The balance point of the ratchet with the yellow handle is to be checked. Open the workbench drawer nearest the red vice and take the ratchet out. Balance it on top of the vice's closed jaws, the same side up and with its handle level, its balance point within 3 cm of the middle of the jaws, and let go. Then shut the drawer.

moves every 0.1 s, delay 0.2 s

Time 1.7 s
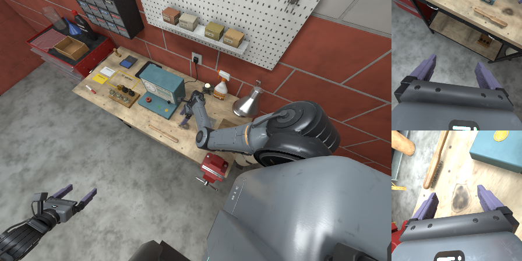C569 R475717357448579467487531594094e515638293 L377657243501580560598511483094e422601145

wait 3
Re505503500
hold
Re506503502
hold
Re506502505
Re508502508
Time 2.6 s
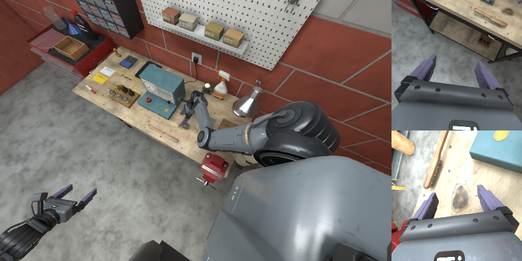C569 R475717357448579467487531594094e517639294 L377657243501580560598511483094e422601145

Re508502508
R500500499501500500460e507502505
R499500495504498499460
R500499492507497498460
R499498487511495497500
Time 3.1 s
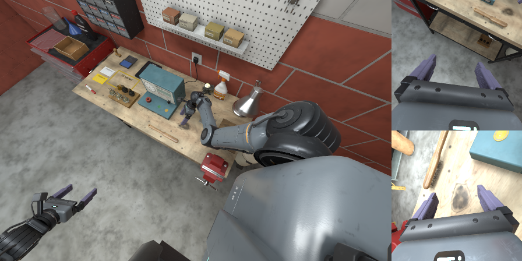C569 R475717357449579467487531594094e521640296 L377657243501580560598511483094e422601145

R498497484514494496460
R498496482515494496460e518512466
R498496482516493496471
R498496482516493495500
R498496482516493495500
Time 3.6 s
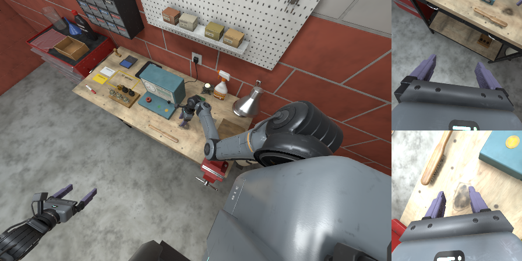C569 R475716350457588481479510597054e526645281 L377657243501580560598511483094e422601145

R498495483516493496500
R498495483516493496500
R496495482516493496500
R496495481516493496500
R496494481516493496500
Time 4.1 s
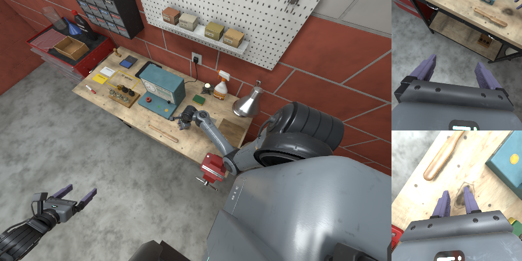C569 R474713340467594505466483592034e550650270 L377657243501580560598511483094e422601145

R496494481516492495500
R496494480516492495500
R496495480516493496500
R497495482514494496500
R498495484513494496500
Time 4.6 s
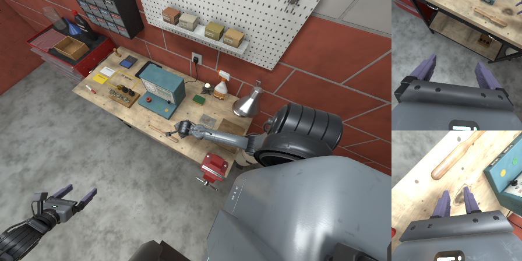C569 R472710330473591531451460577034e574648291 L377657243501580560598511483094e422601145

R498496484513494496500e472481551
R499497485512495496500e463481544
R498495488511495496500e457482534
R497495485511495496500
R498496485511495496500
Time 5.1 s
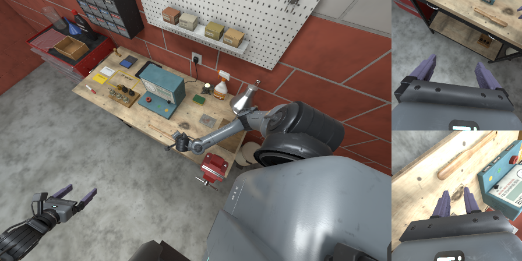C569 R471707321475582551440445559034e563638320 L377657243501580560598511483094e422601145

R499497488509496497500
R499497491507497497500
R500498493505498498500
hold
hold
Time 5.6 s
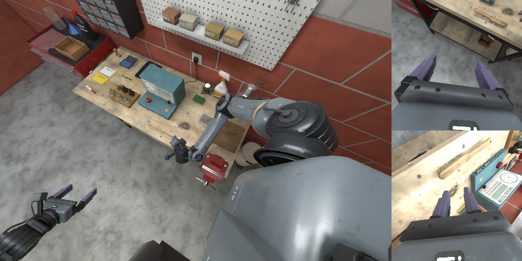C569 R470704315475573563433440543034e538628330 L377657243501580560598511483094e422601145

hold
hold
hold
B501503498
B502507493
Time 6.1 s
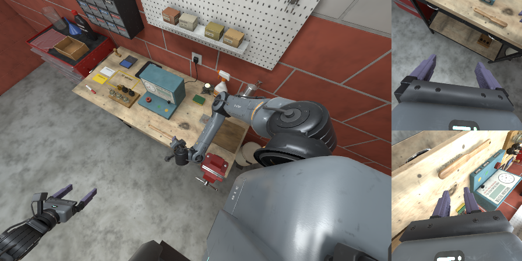C569 R470704314475572565432439541034e535626330 L377657243501580560598511483094e422601145

B504512488
B506517484
B509522479
B510526474
B512530470
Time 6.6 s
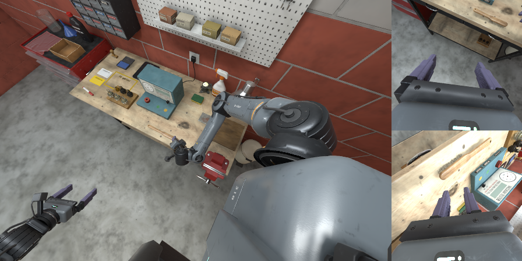C569 R470704314475572564432439541034e535626331 L377657243501580560598511483094e424601145

B513535466
B515539462
B517543458
B519546454
B520549451
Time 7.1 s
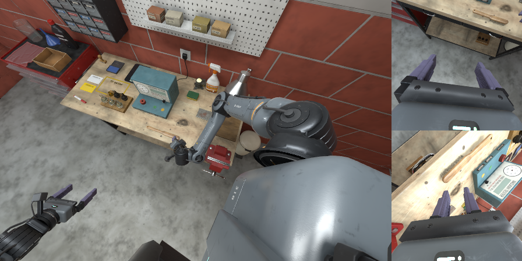C569 R470704314475572564432439541034e535626332 L377657243501580560598511483094e426601145

B521552448
B523555445
B524558442
B525561440
B526562438
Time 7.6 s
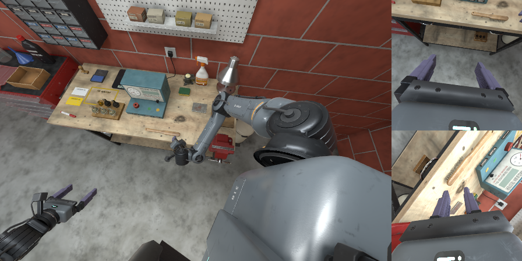C569 R470704314475572564432439541034e535626333 L377657243501580560598511483094e427601145

R499500500 B527564437
B527565435
B528566434
B528566434
B528566434
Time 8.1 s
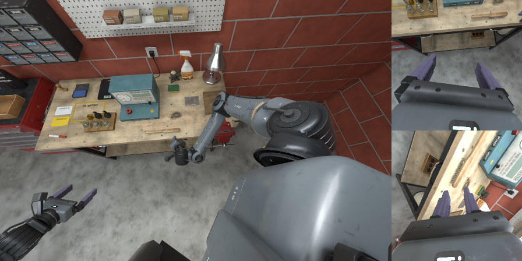C569 R469704314475572564432439541034e535627333 L377657243501580560598511483094e427601145

B528567433
B528567434
B528565435
B527564436
B526563437
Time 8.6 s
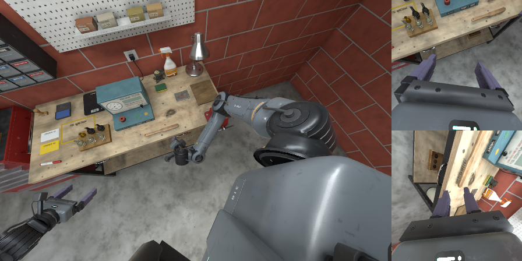C569 R469704314475572564432439541034e535627333 L377657243501580560598511483094e427601145

B526561439
B525559441
B523557444
B522554447
B521551449
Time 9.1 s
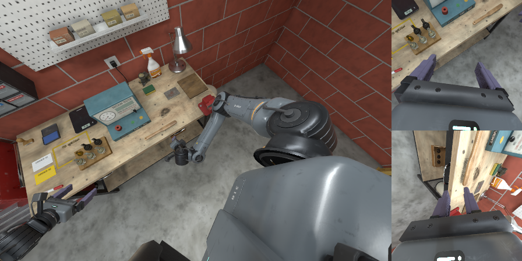C569 R469704314475572564432439541034e535627333 L377657243501580560598511483094e427601145

B519547452
B517544456
B516541460
B515537464
B513532468
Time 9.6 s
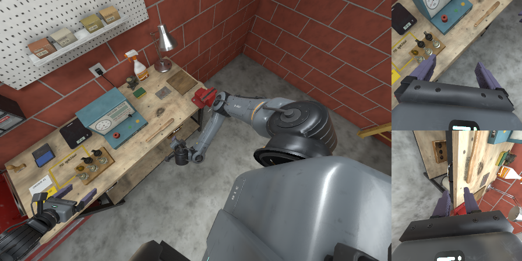C569 R469704314475572564432439541034e535627332 L377657243501580560598511483094e425601145

B511528472
B509524477
B507519481
B505514486
B503510491
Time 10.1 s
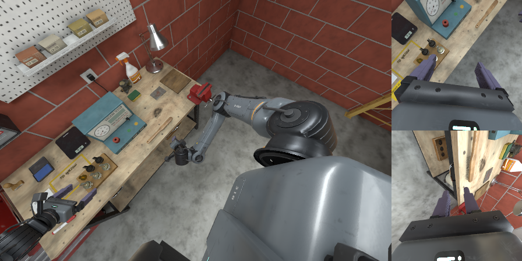C569 R469704314475572564432439541034e535627331 L377656243501580560598511483094e424601145

B501505495
hold
hold
hold
hold
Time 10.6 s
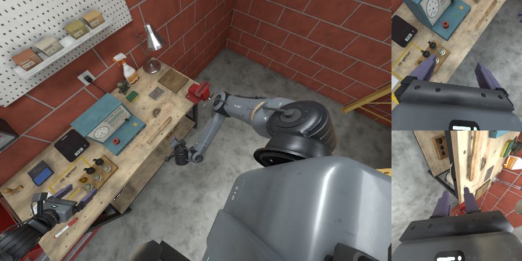C569 R469704314475572564432439541034e535627330 L377657243501580560598511483094e422601145

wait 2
R500502500 L500502500
R500507500e500507500 L500507500e500507500
R500514500e499514501 L500514500e500515500
R500519500e499519501 L500520500e500520500
R500523500e502523498 L500523500e500522500
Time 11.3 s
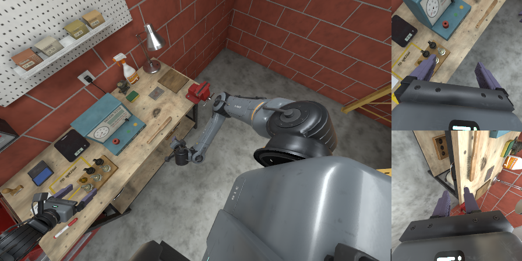C569 R469705314475572564432439541034e535627330 L377657243501580560598511483094e423601145

R500525500e503524497 L500525500e501522500
R500523500e501522498 L500522500e500521500
R500521500e500521499 L500521500e500521500
R500520500e500520500 L500520500e500520500
R500520500e500520500 L501520500e500520500
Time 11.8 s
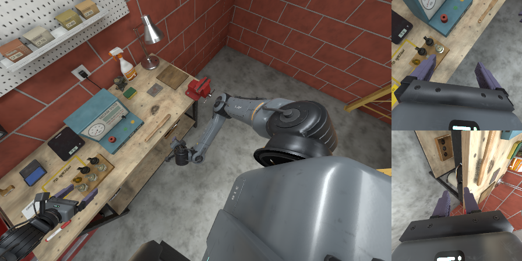C569 R469706314475572565432439541034e536628329 L377658243501580560598511484094e423601145

R500519500e500519501 L500519500e500520500
R500520500e500520500 L500520500e500520500
R500520500e500520500 L500520500e500520500
R500519500e500519501 L500519500e500519500
R500519500e500519501 L500519500e500519500
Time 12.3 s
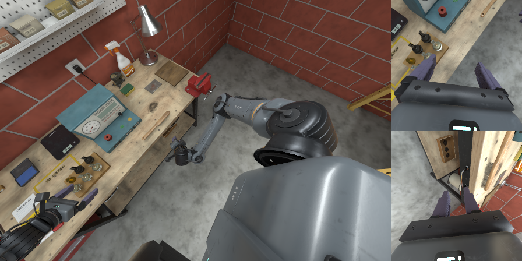C569 R469706314475572565432439541034e536628329 L377658243501580560598511483094e423602145

R500516500e498517502 L500516500e499519500
R500511500e496512504 L500511500e499515499
hold
hold
hold
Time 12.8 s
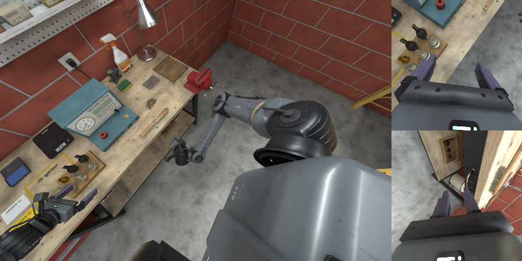C569 R469705314475572564432439541034e535627330 L377657243501580560598511483094e422601145

hold
hold
hold
R500500500500499500500
R500501499500498499500
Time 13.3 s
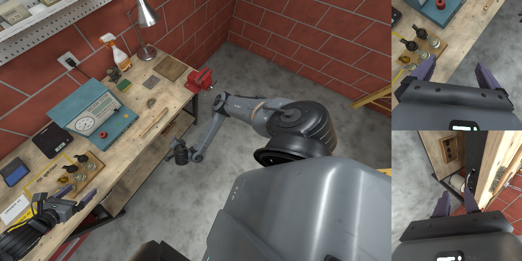C569 R469704314475572565432439541034e535626330 L377657243501580560598511483094e422601145

R499502499501496497500
R498502499501493496500
R497503498501491495500
R498504498502489494500e507506496
R497504498503487493500e508507495
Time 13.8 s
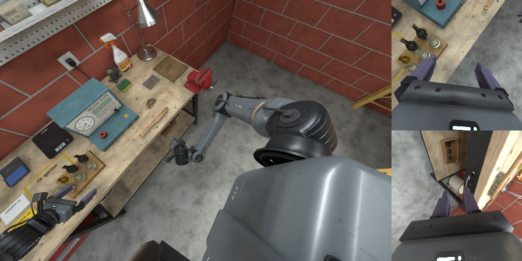C569 R469705314473573563426442534034e537627330 L377657243501580560598511483094e422601145

R497504497503485491500e511507496
R497504499504483491500e513506496
R497505500505481490500e514506496
R497505501506480490500e515506495
R497505502507479489500e517507495
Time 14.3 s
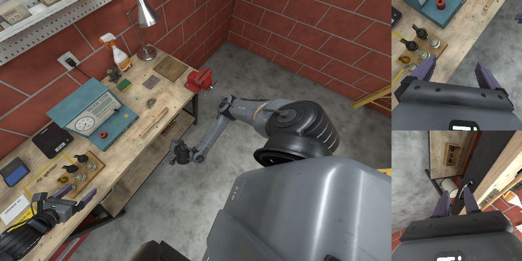C569 R467707313467574559411454507034e542631328 L377656244501580560598511483094e422601145

R498505503509477489500e518507495
R499505504510476489500e519506495
R499505506511476488500e520505495
R500505508512475488500e521505494
R502505510514475487500e523504494
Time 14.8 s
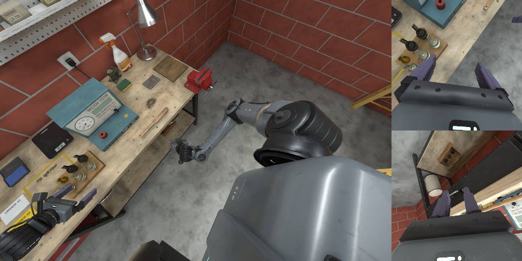C569 R466710314458573555410477462034e552634326 L377656243501580560598511483094e422601145

R504504511515475487500e522503494
R504504512516474488500e523502495
R506503513517475488500e523501495
R508503515518476488500e523501495
R508503515518476488500e522500495
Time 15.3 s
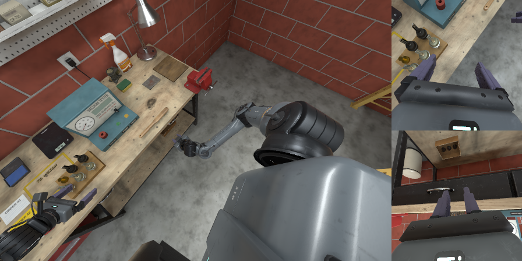C569 R467713320450569552438513423034e564636322 L377657243501580560598511483094e422601145

R509502516519476488500e522499495
R510501516519477488500e521498495
R511501516519479488500e520497496
R511500516519480489500e518497496
R511499515519481490500e518497496
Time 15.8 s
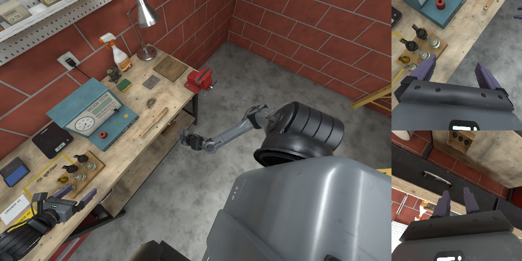C569 R472714329442563551483552416034e576636320 L377657243501580560598511483094e422601145

R512499515518483491500e517496496
R511499514517484491500e515496497
R510498513516486491500e513496497
R510498511514488492500e512496497
R509498509513489494500e511496498
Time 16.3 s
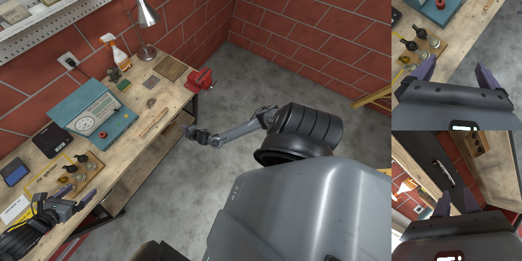C569 R479713338436557551524579443034e587633317 L377657244501580560598511483094e422601145

R508499508511490495500e509497498
R507499507509492495500e508497498
R505498506507494496500e506498499
R503499504505496498500e504499499
R502499502503498499500
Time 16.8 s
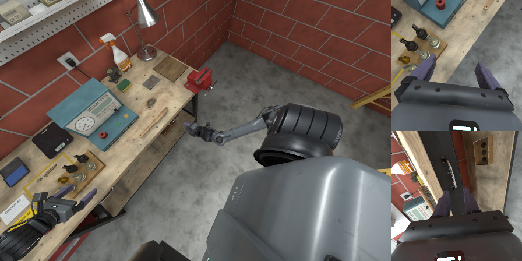C569 R483712342433554551540584464034e591632316 L377657243501580560598511483094e422601145

hold
hold
R494506504502500502500
R487513509503500504500
R479518514505500506500
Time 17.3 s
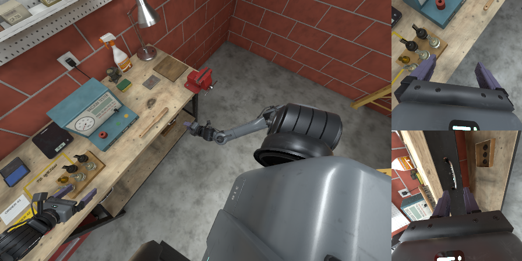C569 R484712343432553551542585468034e592631316 L377657244501580560598511483094e422601145

R475523518506500508500
R472525520506500509500
R471524520506500509500
R473518519505500506500
R476512517503500503500
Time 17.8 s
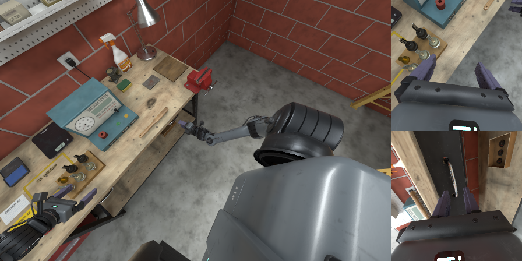C569 R471724353425537555529593478034e576642309 L377657243501580560598511484094e422601145

R479507518
R479504517
R482502514
R486501510
R493501506
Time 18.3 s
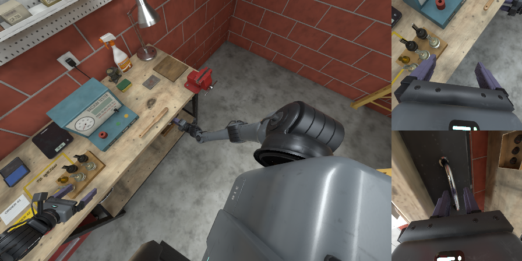C569 R458729362424531557525595482034e552646304 L377657244501580560598511483094e422601145

R498501502
hold
R501500500500500500466
hold
hold
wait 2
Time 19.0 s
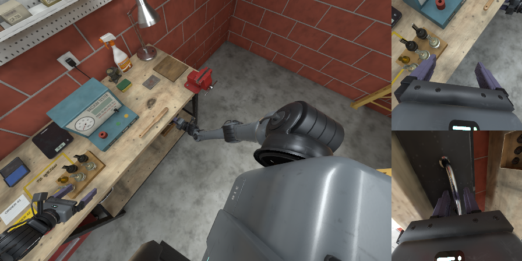C569 R455729364424531557525595482034e546645304 L377657243501580560598511483094e422601145

hold
hold
hold
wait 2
R507500495
R516500488
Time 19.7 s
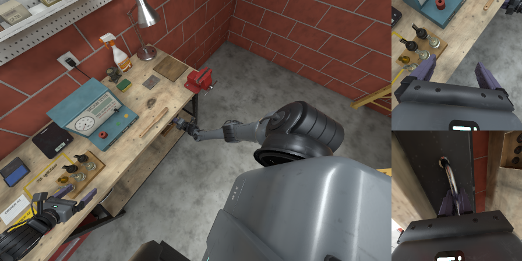C569 R455729364424531557525595481015e546645304 L377657243501580560598511483094e422601145

R529501479
R539502471
R547502465
R547502465
R543502468
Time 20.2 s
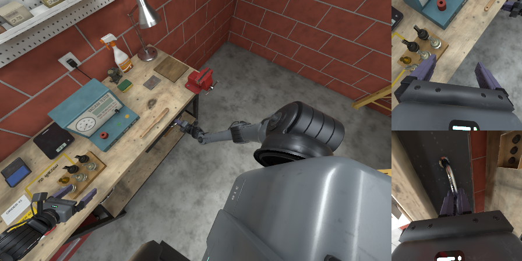C569 R464729358424531557524595481011e559646303 L377656244501580560598511483094e423601145

R542502469
R543502468
R544502467
R544502467
R544502468e525493490
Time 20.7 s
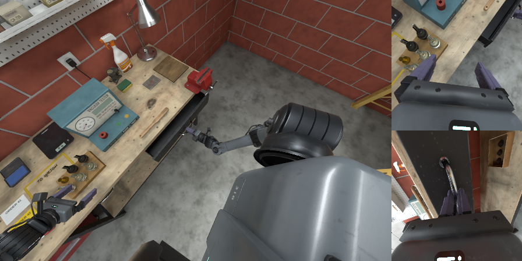C569 R486729341424531557524595481011e580644298 L377656244501580560598511483094e423601145

R544502467501499499500e523493489
R544502468
R541502469
R537502473
R529502479
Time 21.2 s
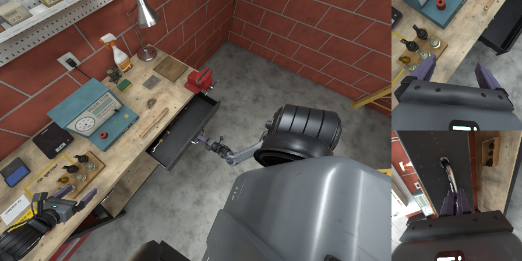C569 R508729324424531558524595481011e594641291 L377657244501580560598511483094e422601145

R520502485
R511502492
R506502496
hold
hold
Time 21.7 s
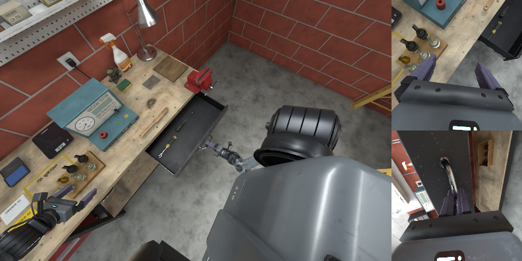C569 R520729315424530557524595481011e600639286 L377657244501580560598511483094e422601145

R501500499500500500500
hold
hold
hold
R500500500500500500500
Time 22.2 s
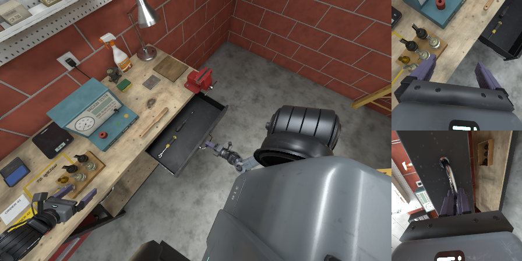C569 R520729315424530557523595480011e600639286 L377657244501580560598511483094e422601145

hold
hold
hold
R500500500500500500523
hold
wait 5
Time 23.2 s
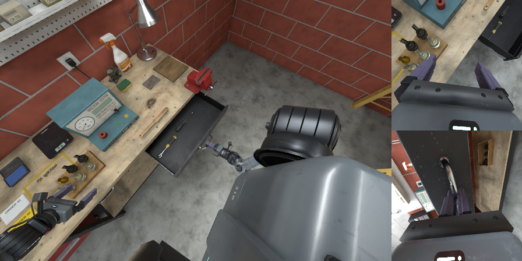C569 R520729315424530558523595480018e599639286 L377657243501580560598511483094e422601145

hold
R510497493501499499500
R518493486501499498500
R516486485497501495500
R505479489494503493500
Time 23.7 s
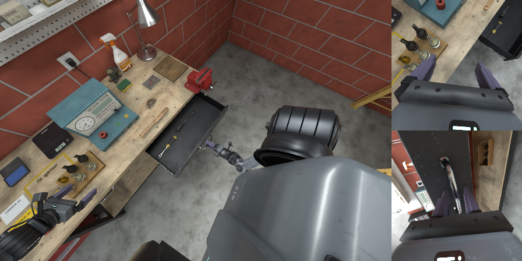C569 R522728314424530557524595481034e601638286 L377657244501580560598511483094e422601145

R493474495492504490500
R483473498490504487500
R479473499488504487500
R476473499488505487500
R473476497489504486500
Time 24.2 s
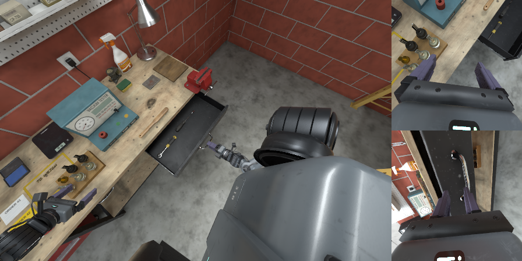C569 R522717309434549556538587468034e612628295 L377657243501580560598511483094e422601145

R467480496489502486500
R461485496488501486500
R456490494488501486500
R453495492489499487500
R451499491490498488500
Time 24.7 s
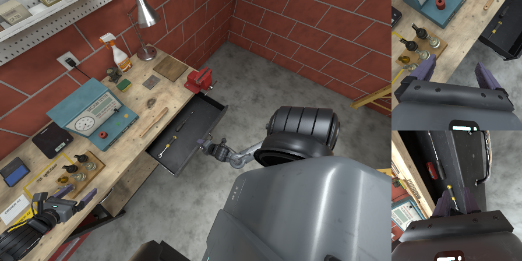C569 R505705308453576545556565448034e607630300 L377657244501580560598511483094e422601145

R451501491490497488500
R450503491491497489500
R451506491492498489500
R451507492493498488500
R451510492495498488500
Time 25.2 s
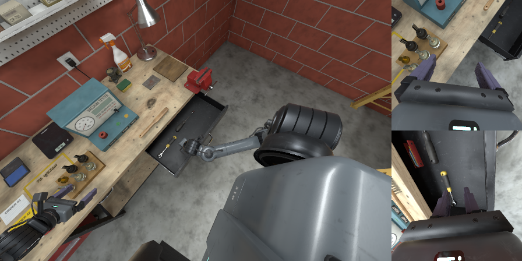C569 R478704303472592528570539441034e581645294 L377657244501580560598511484094e422601145

R452512493498499488500
R456513493499500489500
R461513494500500490500
R471511495500499492500
R481507498500499495500
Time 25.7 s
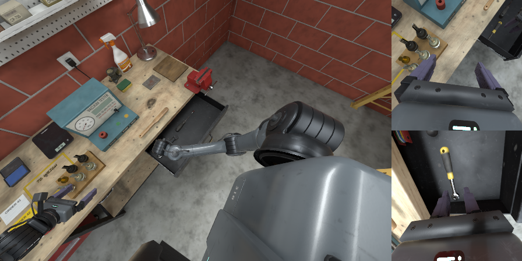C569 R451710300493598520578518440034e544649289 L377657244501580560598511484094e422601145

R492504500500500497500
R498501500
hold
hold
hold
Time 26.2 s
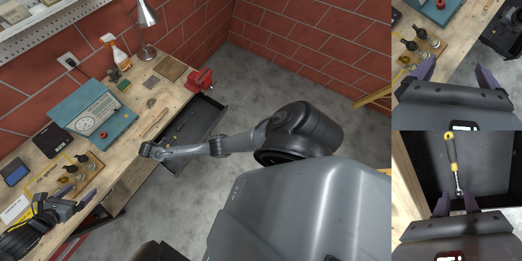C569 R442713298503598520580510441034e529645286 L377657243501580560598511483094e422601145

R501509502
R502519505
R502528507500499500500
R502532508500498501500
R502531507
R502529506
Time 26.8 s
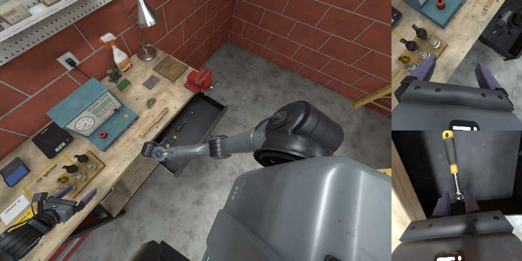C569 R443721300503598520580510441034e528645285 L377657243501580560598511483094e422601145

R500524505
R500518505
R500514504
R500512502
R500507501
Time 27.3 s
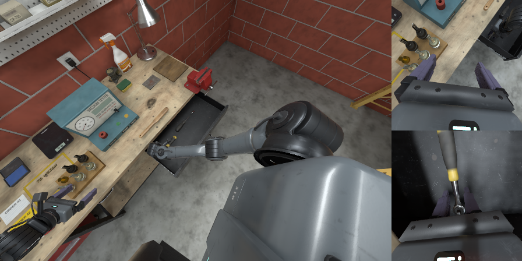C569 R443736304502598520581511442034e523644283 L377657243501580560598511483094e422601145

hold
R500501501500500500465
hold
hold
hold
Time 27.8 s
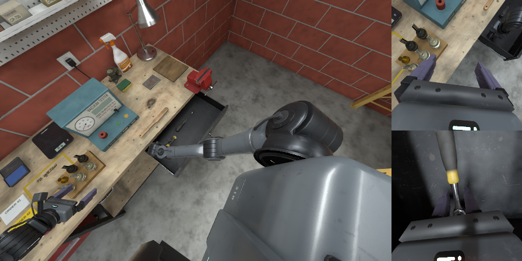C569 R443739304502598520581510442035e521643283 L377657243501580560598511483094e422601145

hold
hold
hold
hold
R501492499
R502482497
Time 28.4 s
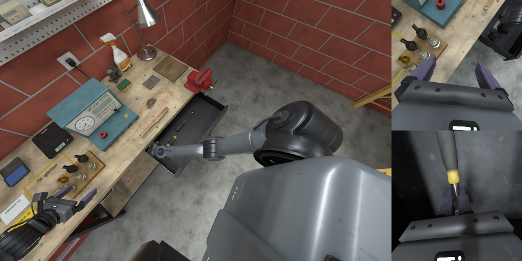C569 R443739304502598520581510442015e521643283 L377657243501580560598511483094e422601145

R502471496
R502464494
R502462494
R502464494
R502472495
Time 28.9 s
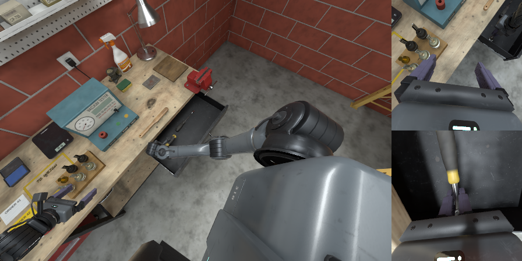C569 R444725302501598520581511442015e529646284 L377657243501580560598511483094e422601145

R501481497
R500490498
hold
hold
R500500501
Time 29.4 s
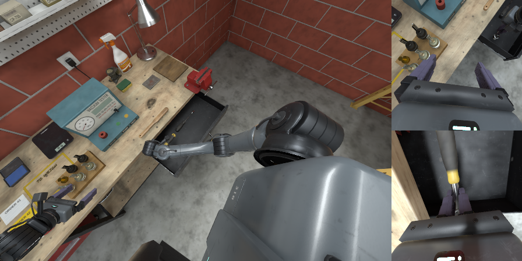C569 R445714300502598520581510442015e533647287 L377657243501580560598511483094e422601145

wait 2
R504494508502500500500
R508488518504500500500
R514481529505501500500
R517476536506501500500
R519474540506501500500 L500500500
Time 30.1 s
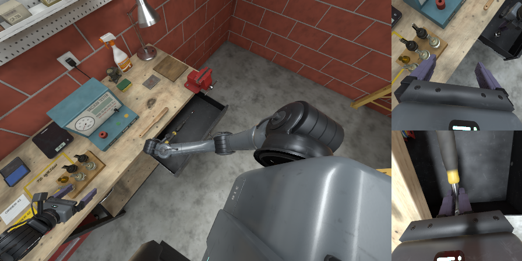C569 R447712304502597523581512442015e535647291 L377657243501580560598511483094e422601145

R520473542507501500500
R520472543507501500500
R520472543507501500500e517490530
R521472542508501499500
R521472542508501499500
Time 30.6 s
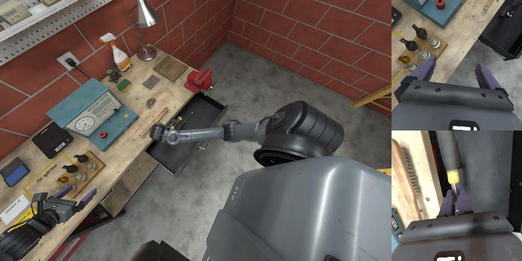C569 R458697326502594534580520443015e547644306 L377657243501580560598511483094e422601145

R520472543507501500500
R521473543506501500500
R522475542505501500500
R522476543504501500500
R523478543
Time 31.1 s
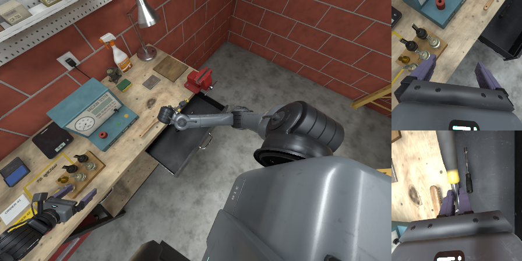C569 R470682349503588547579527444015e557638320 L377657243501580560598511483094e422601145

R523480543501500501500
R524483542499500501500
R525485542498500501500
R526487543496500501500
R527489543495500500500
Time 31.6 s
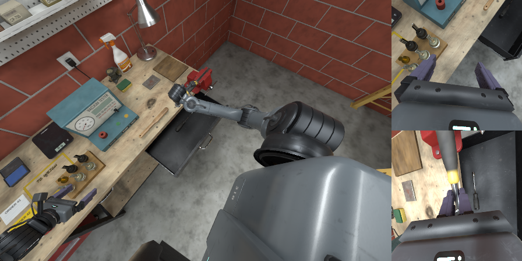C569 R483671373502587549578529445015e565639318 L377657243501580560598511483094e422601145

R527491543493499500500
R527492543492499501500
R527493542491499501500
R527493541491499501500
R525493540492499501500
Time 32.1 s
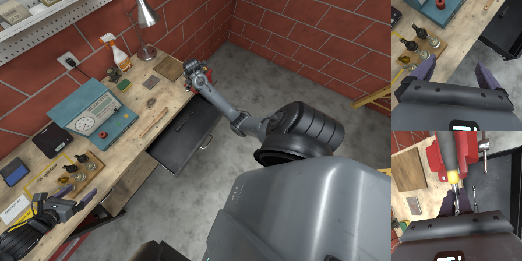C569 R499665397500593537579523443015e555642312 L377657243501580560598511483094e422601145

R523495537493500500500
R519504528494500498500
R514513518496500497500
R507515508498500497500
R502512503
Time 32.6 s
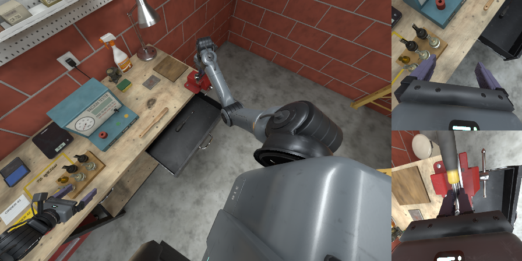C569 R512664417500597522579514441015e545635324 L377657243501580560598511484094e422601145

R499506501
hold
hold
R500501500500500500520
hold
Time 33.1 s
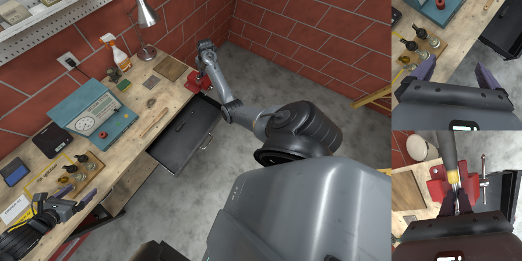C569 R514670419502598520580511440015e545633325 L377657243501580560598511483094e422601145

hold
hold
hold
hold
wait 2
R501492498501500501500
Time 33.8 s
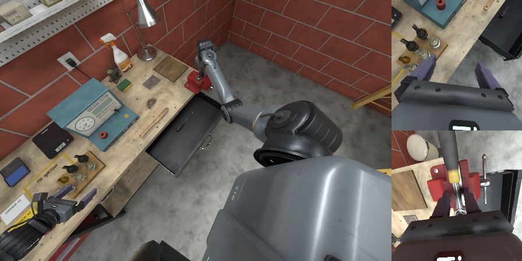C569 R514669420502598520579511440034e545633325 L377657243501580560598511483094e422601145

R500482495503500503500
R497482485506500503500
R495489473509500502500
R494500461512501500500
R494507455514502499500e545520465
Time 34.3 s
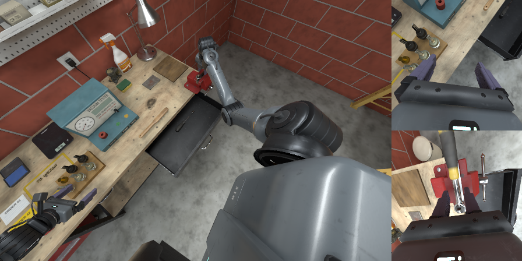C569 R514663417499597526579517441035e546636322 L377657244501580560598511483094e422601145

R494511452514502500500e553513470
R494514451513501501500
R497514452511500503500
R500515453509499506500
R503518453506499508500
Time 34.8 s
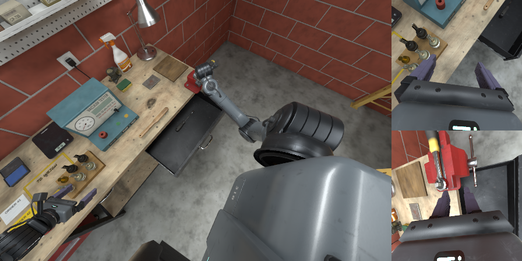C569 R510666392499587550577532445035e571644305 L377657243501580560598511483094e422601145

R505521453504498510500
R507522455502497512500
R510523456500496513500e511502412
R511523457500495514500e508493410
R513523457500495515500e513482424
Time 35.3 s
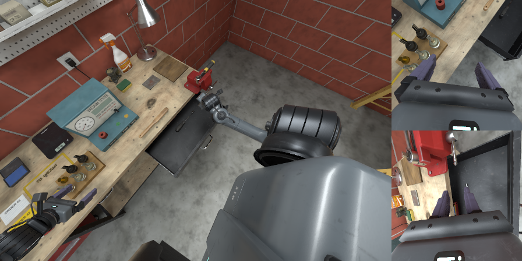C569 R512676366484579559572550452035e593642283 L377657244501580560598511483094e422601145

R513523456499495515500e520474443
R513523456499495515500
R513524457499495515500
R512526457500495515500
R512528460502495515500
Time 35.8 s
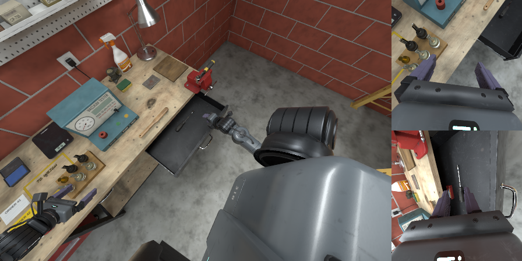C569 R519689342458572556559568457035e602632246 L377657243501580560598511483094e422601145

R512530463503495515500
R512533467506496514500
R512535470508497513500
R511536472509497512500
R510536476509497511500
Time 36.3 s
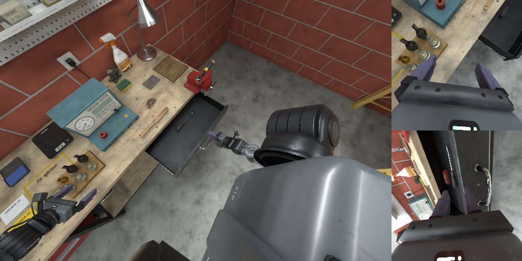C569 R526706320435554554541584465035e608621236 L377657243501580560598511483094e422601145

R503533486508497509500
R494528495506498507500
R485520506504499504500
R481513512
R482509514
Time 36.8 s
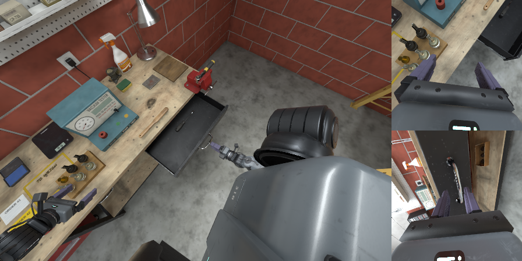C569 R528725310424532557525595481035e602630243 L377657243501580560598511483094e422601145

R485507512
R491504506
hold
R500500500
hold
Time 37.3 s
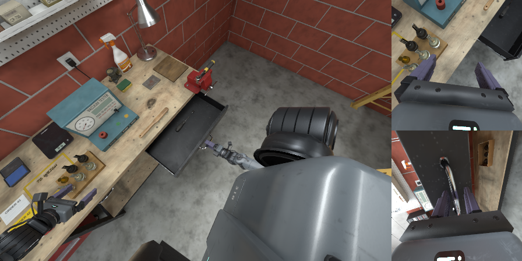C569 R520729316424530557524595482035e596637249 L377657243501580560598511483094e422601145

hold
hold
R501500500500500500465
hold
R500500500
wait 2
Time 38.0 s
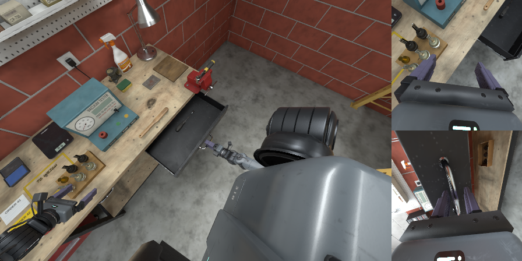C569 R520729316424531557525595482035e596637249 L377657243501580560598511483094e422601145

hold
hold
hold
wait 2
R492502505e493504501
R483502512e489508504
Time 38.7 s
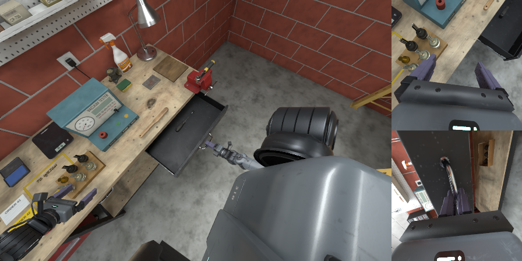C569 R520729316424530557524595482012e596637248 L377657243501580560598511483094e422601145

R470502522e484512511
R460502529e479515517
R456502533e475517520
R455502533
R457501532
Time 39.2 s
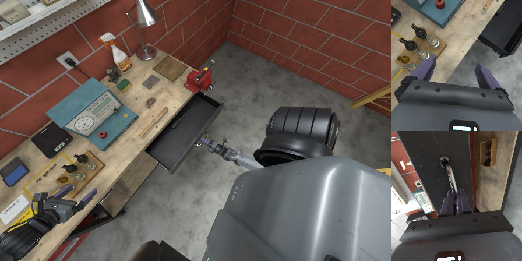C569 R510729323424530557524595482012e590641252 L378657243501580560598511483094e422601145

R457501531
R457501532
R456501533
R456501533
R457501532
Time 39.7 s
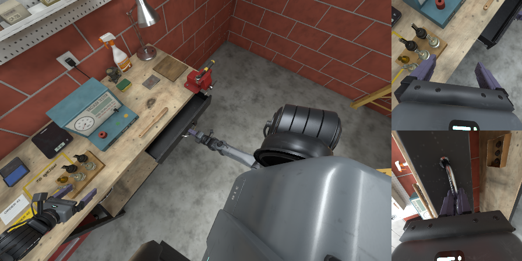C569 R487729340424530557524595482012e575648265 L377657243501580560598511483094e422601145

R458501531
R460500529
R467500525
R474500519
R482500514
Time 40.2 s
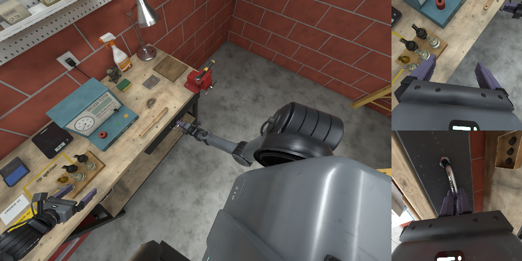C569 R465729357424530557524595482012e556651281 L377657243501580560598511484094e422601145

R486500510
R489500508
R490500507
R490500508
hold
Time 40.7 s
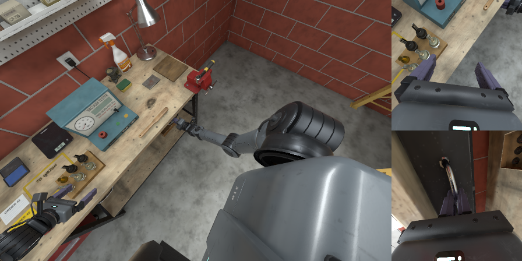C569 R455729364424530557524595481012e545649290 L378657243501580560598511483094e422601145

hold
R493500506500500499522
R496500504
R498500502
R502499498
R513499490e513503486
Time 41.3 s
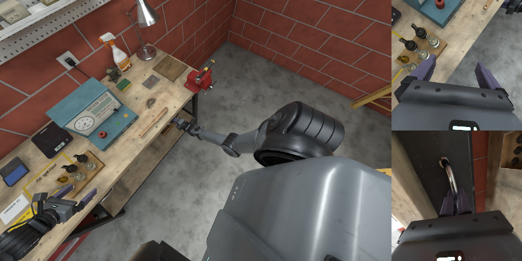C569 R456729364424531557524595481017e546649289 L378657243501580560598511483094e422601145

R521500484e520504480
R525497481e528504475
R530494478499500499532e535503471
R535491474496500495500e542500465
R537487473494500492500e545495462
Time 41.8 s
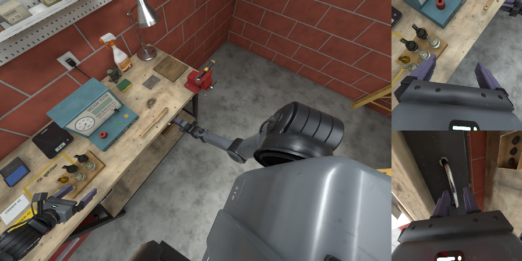C569 R463728359424531557525595481034e554651281 L377657243501580560598511483094e422601145

R536483474494500491500e542492464
R532483476493500491500e536489469
R524487482494500493500e526490478
R516491488497500496500e516493487
R508495495499499498500e508496494
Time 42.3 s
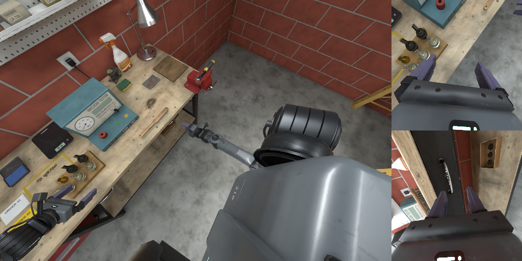C569 R482721344430548553539588471055e577647262 L377657243501580560598511483094e422601145

Re502499498
R499500500500500500500
hold
hold
hold
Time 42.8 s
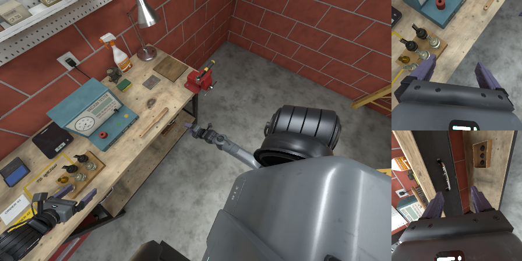C569 R487718341432553551543585468066e581646258 L377657243501580560598511483094e422601145

hold
hold
hold
hold
hold
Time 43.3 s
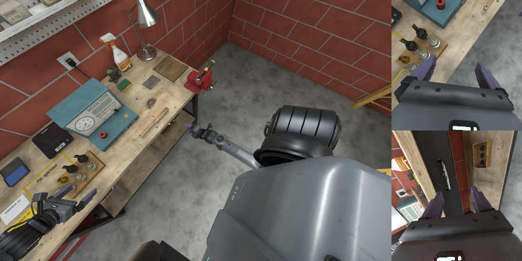C569 R487718341432553551542585468066e581646258 L377657243501580560598511483094e422601145

hold
hold
hold
hold
hold
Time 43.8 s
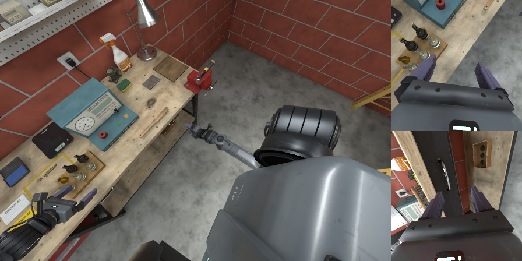C569 R487718341432553551542585468066e581646258 L377657243501580560598511483094e422601145

done
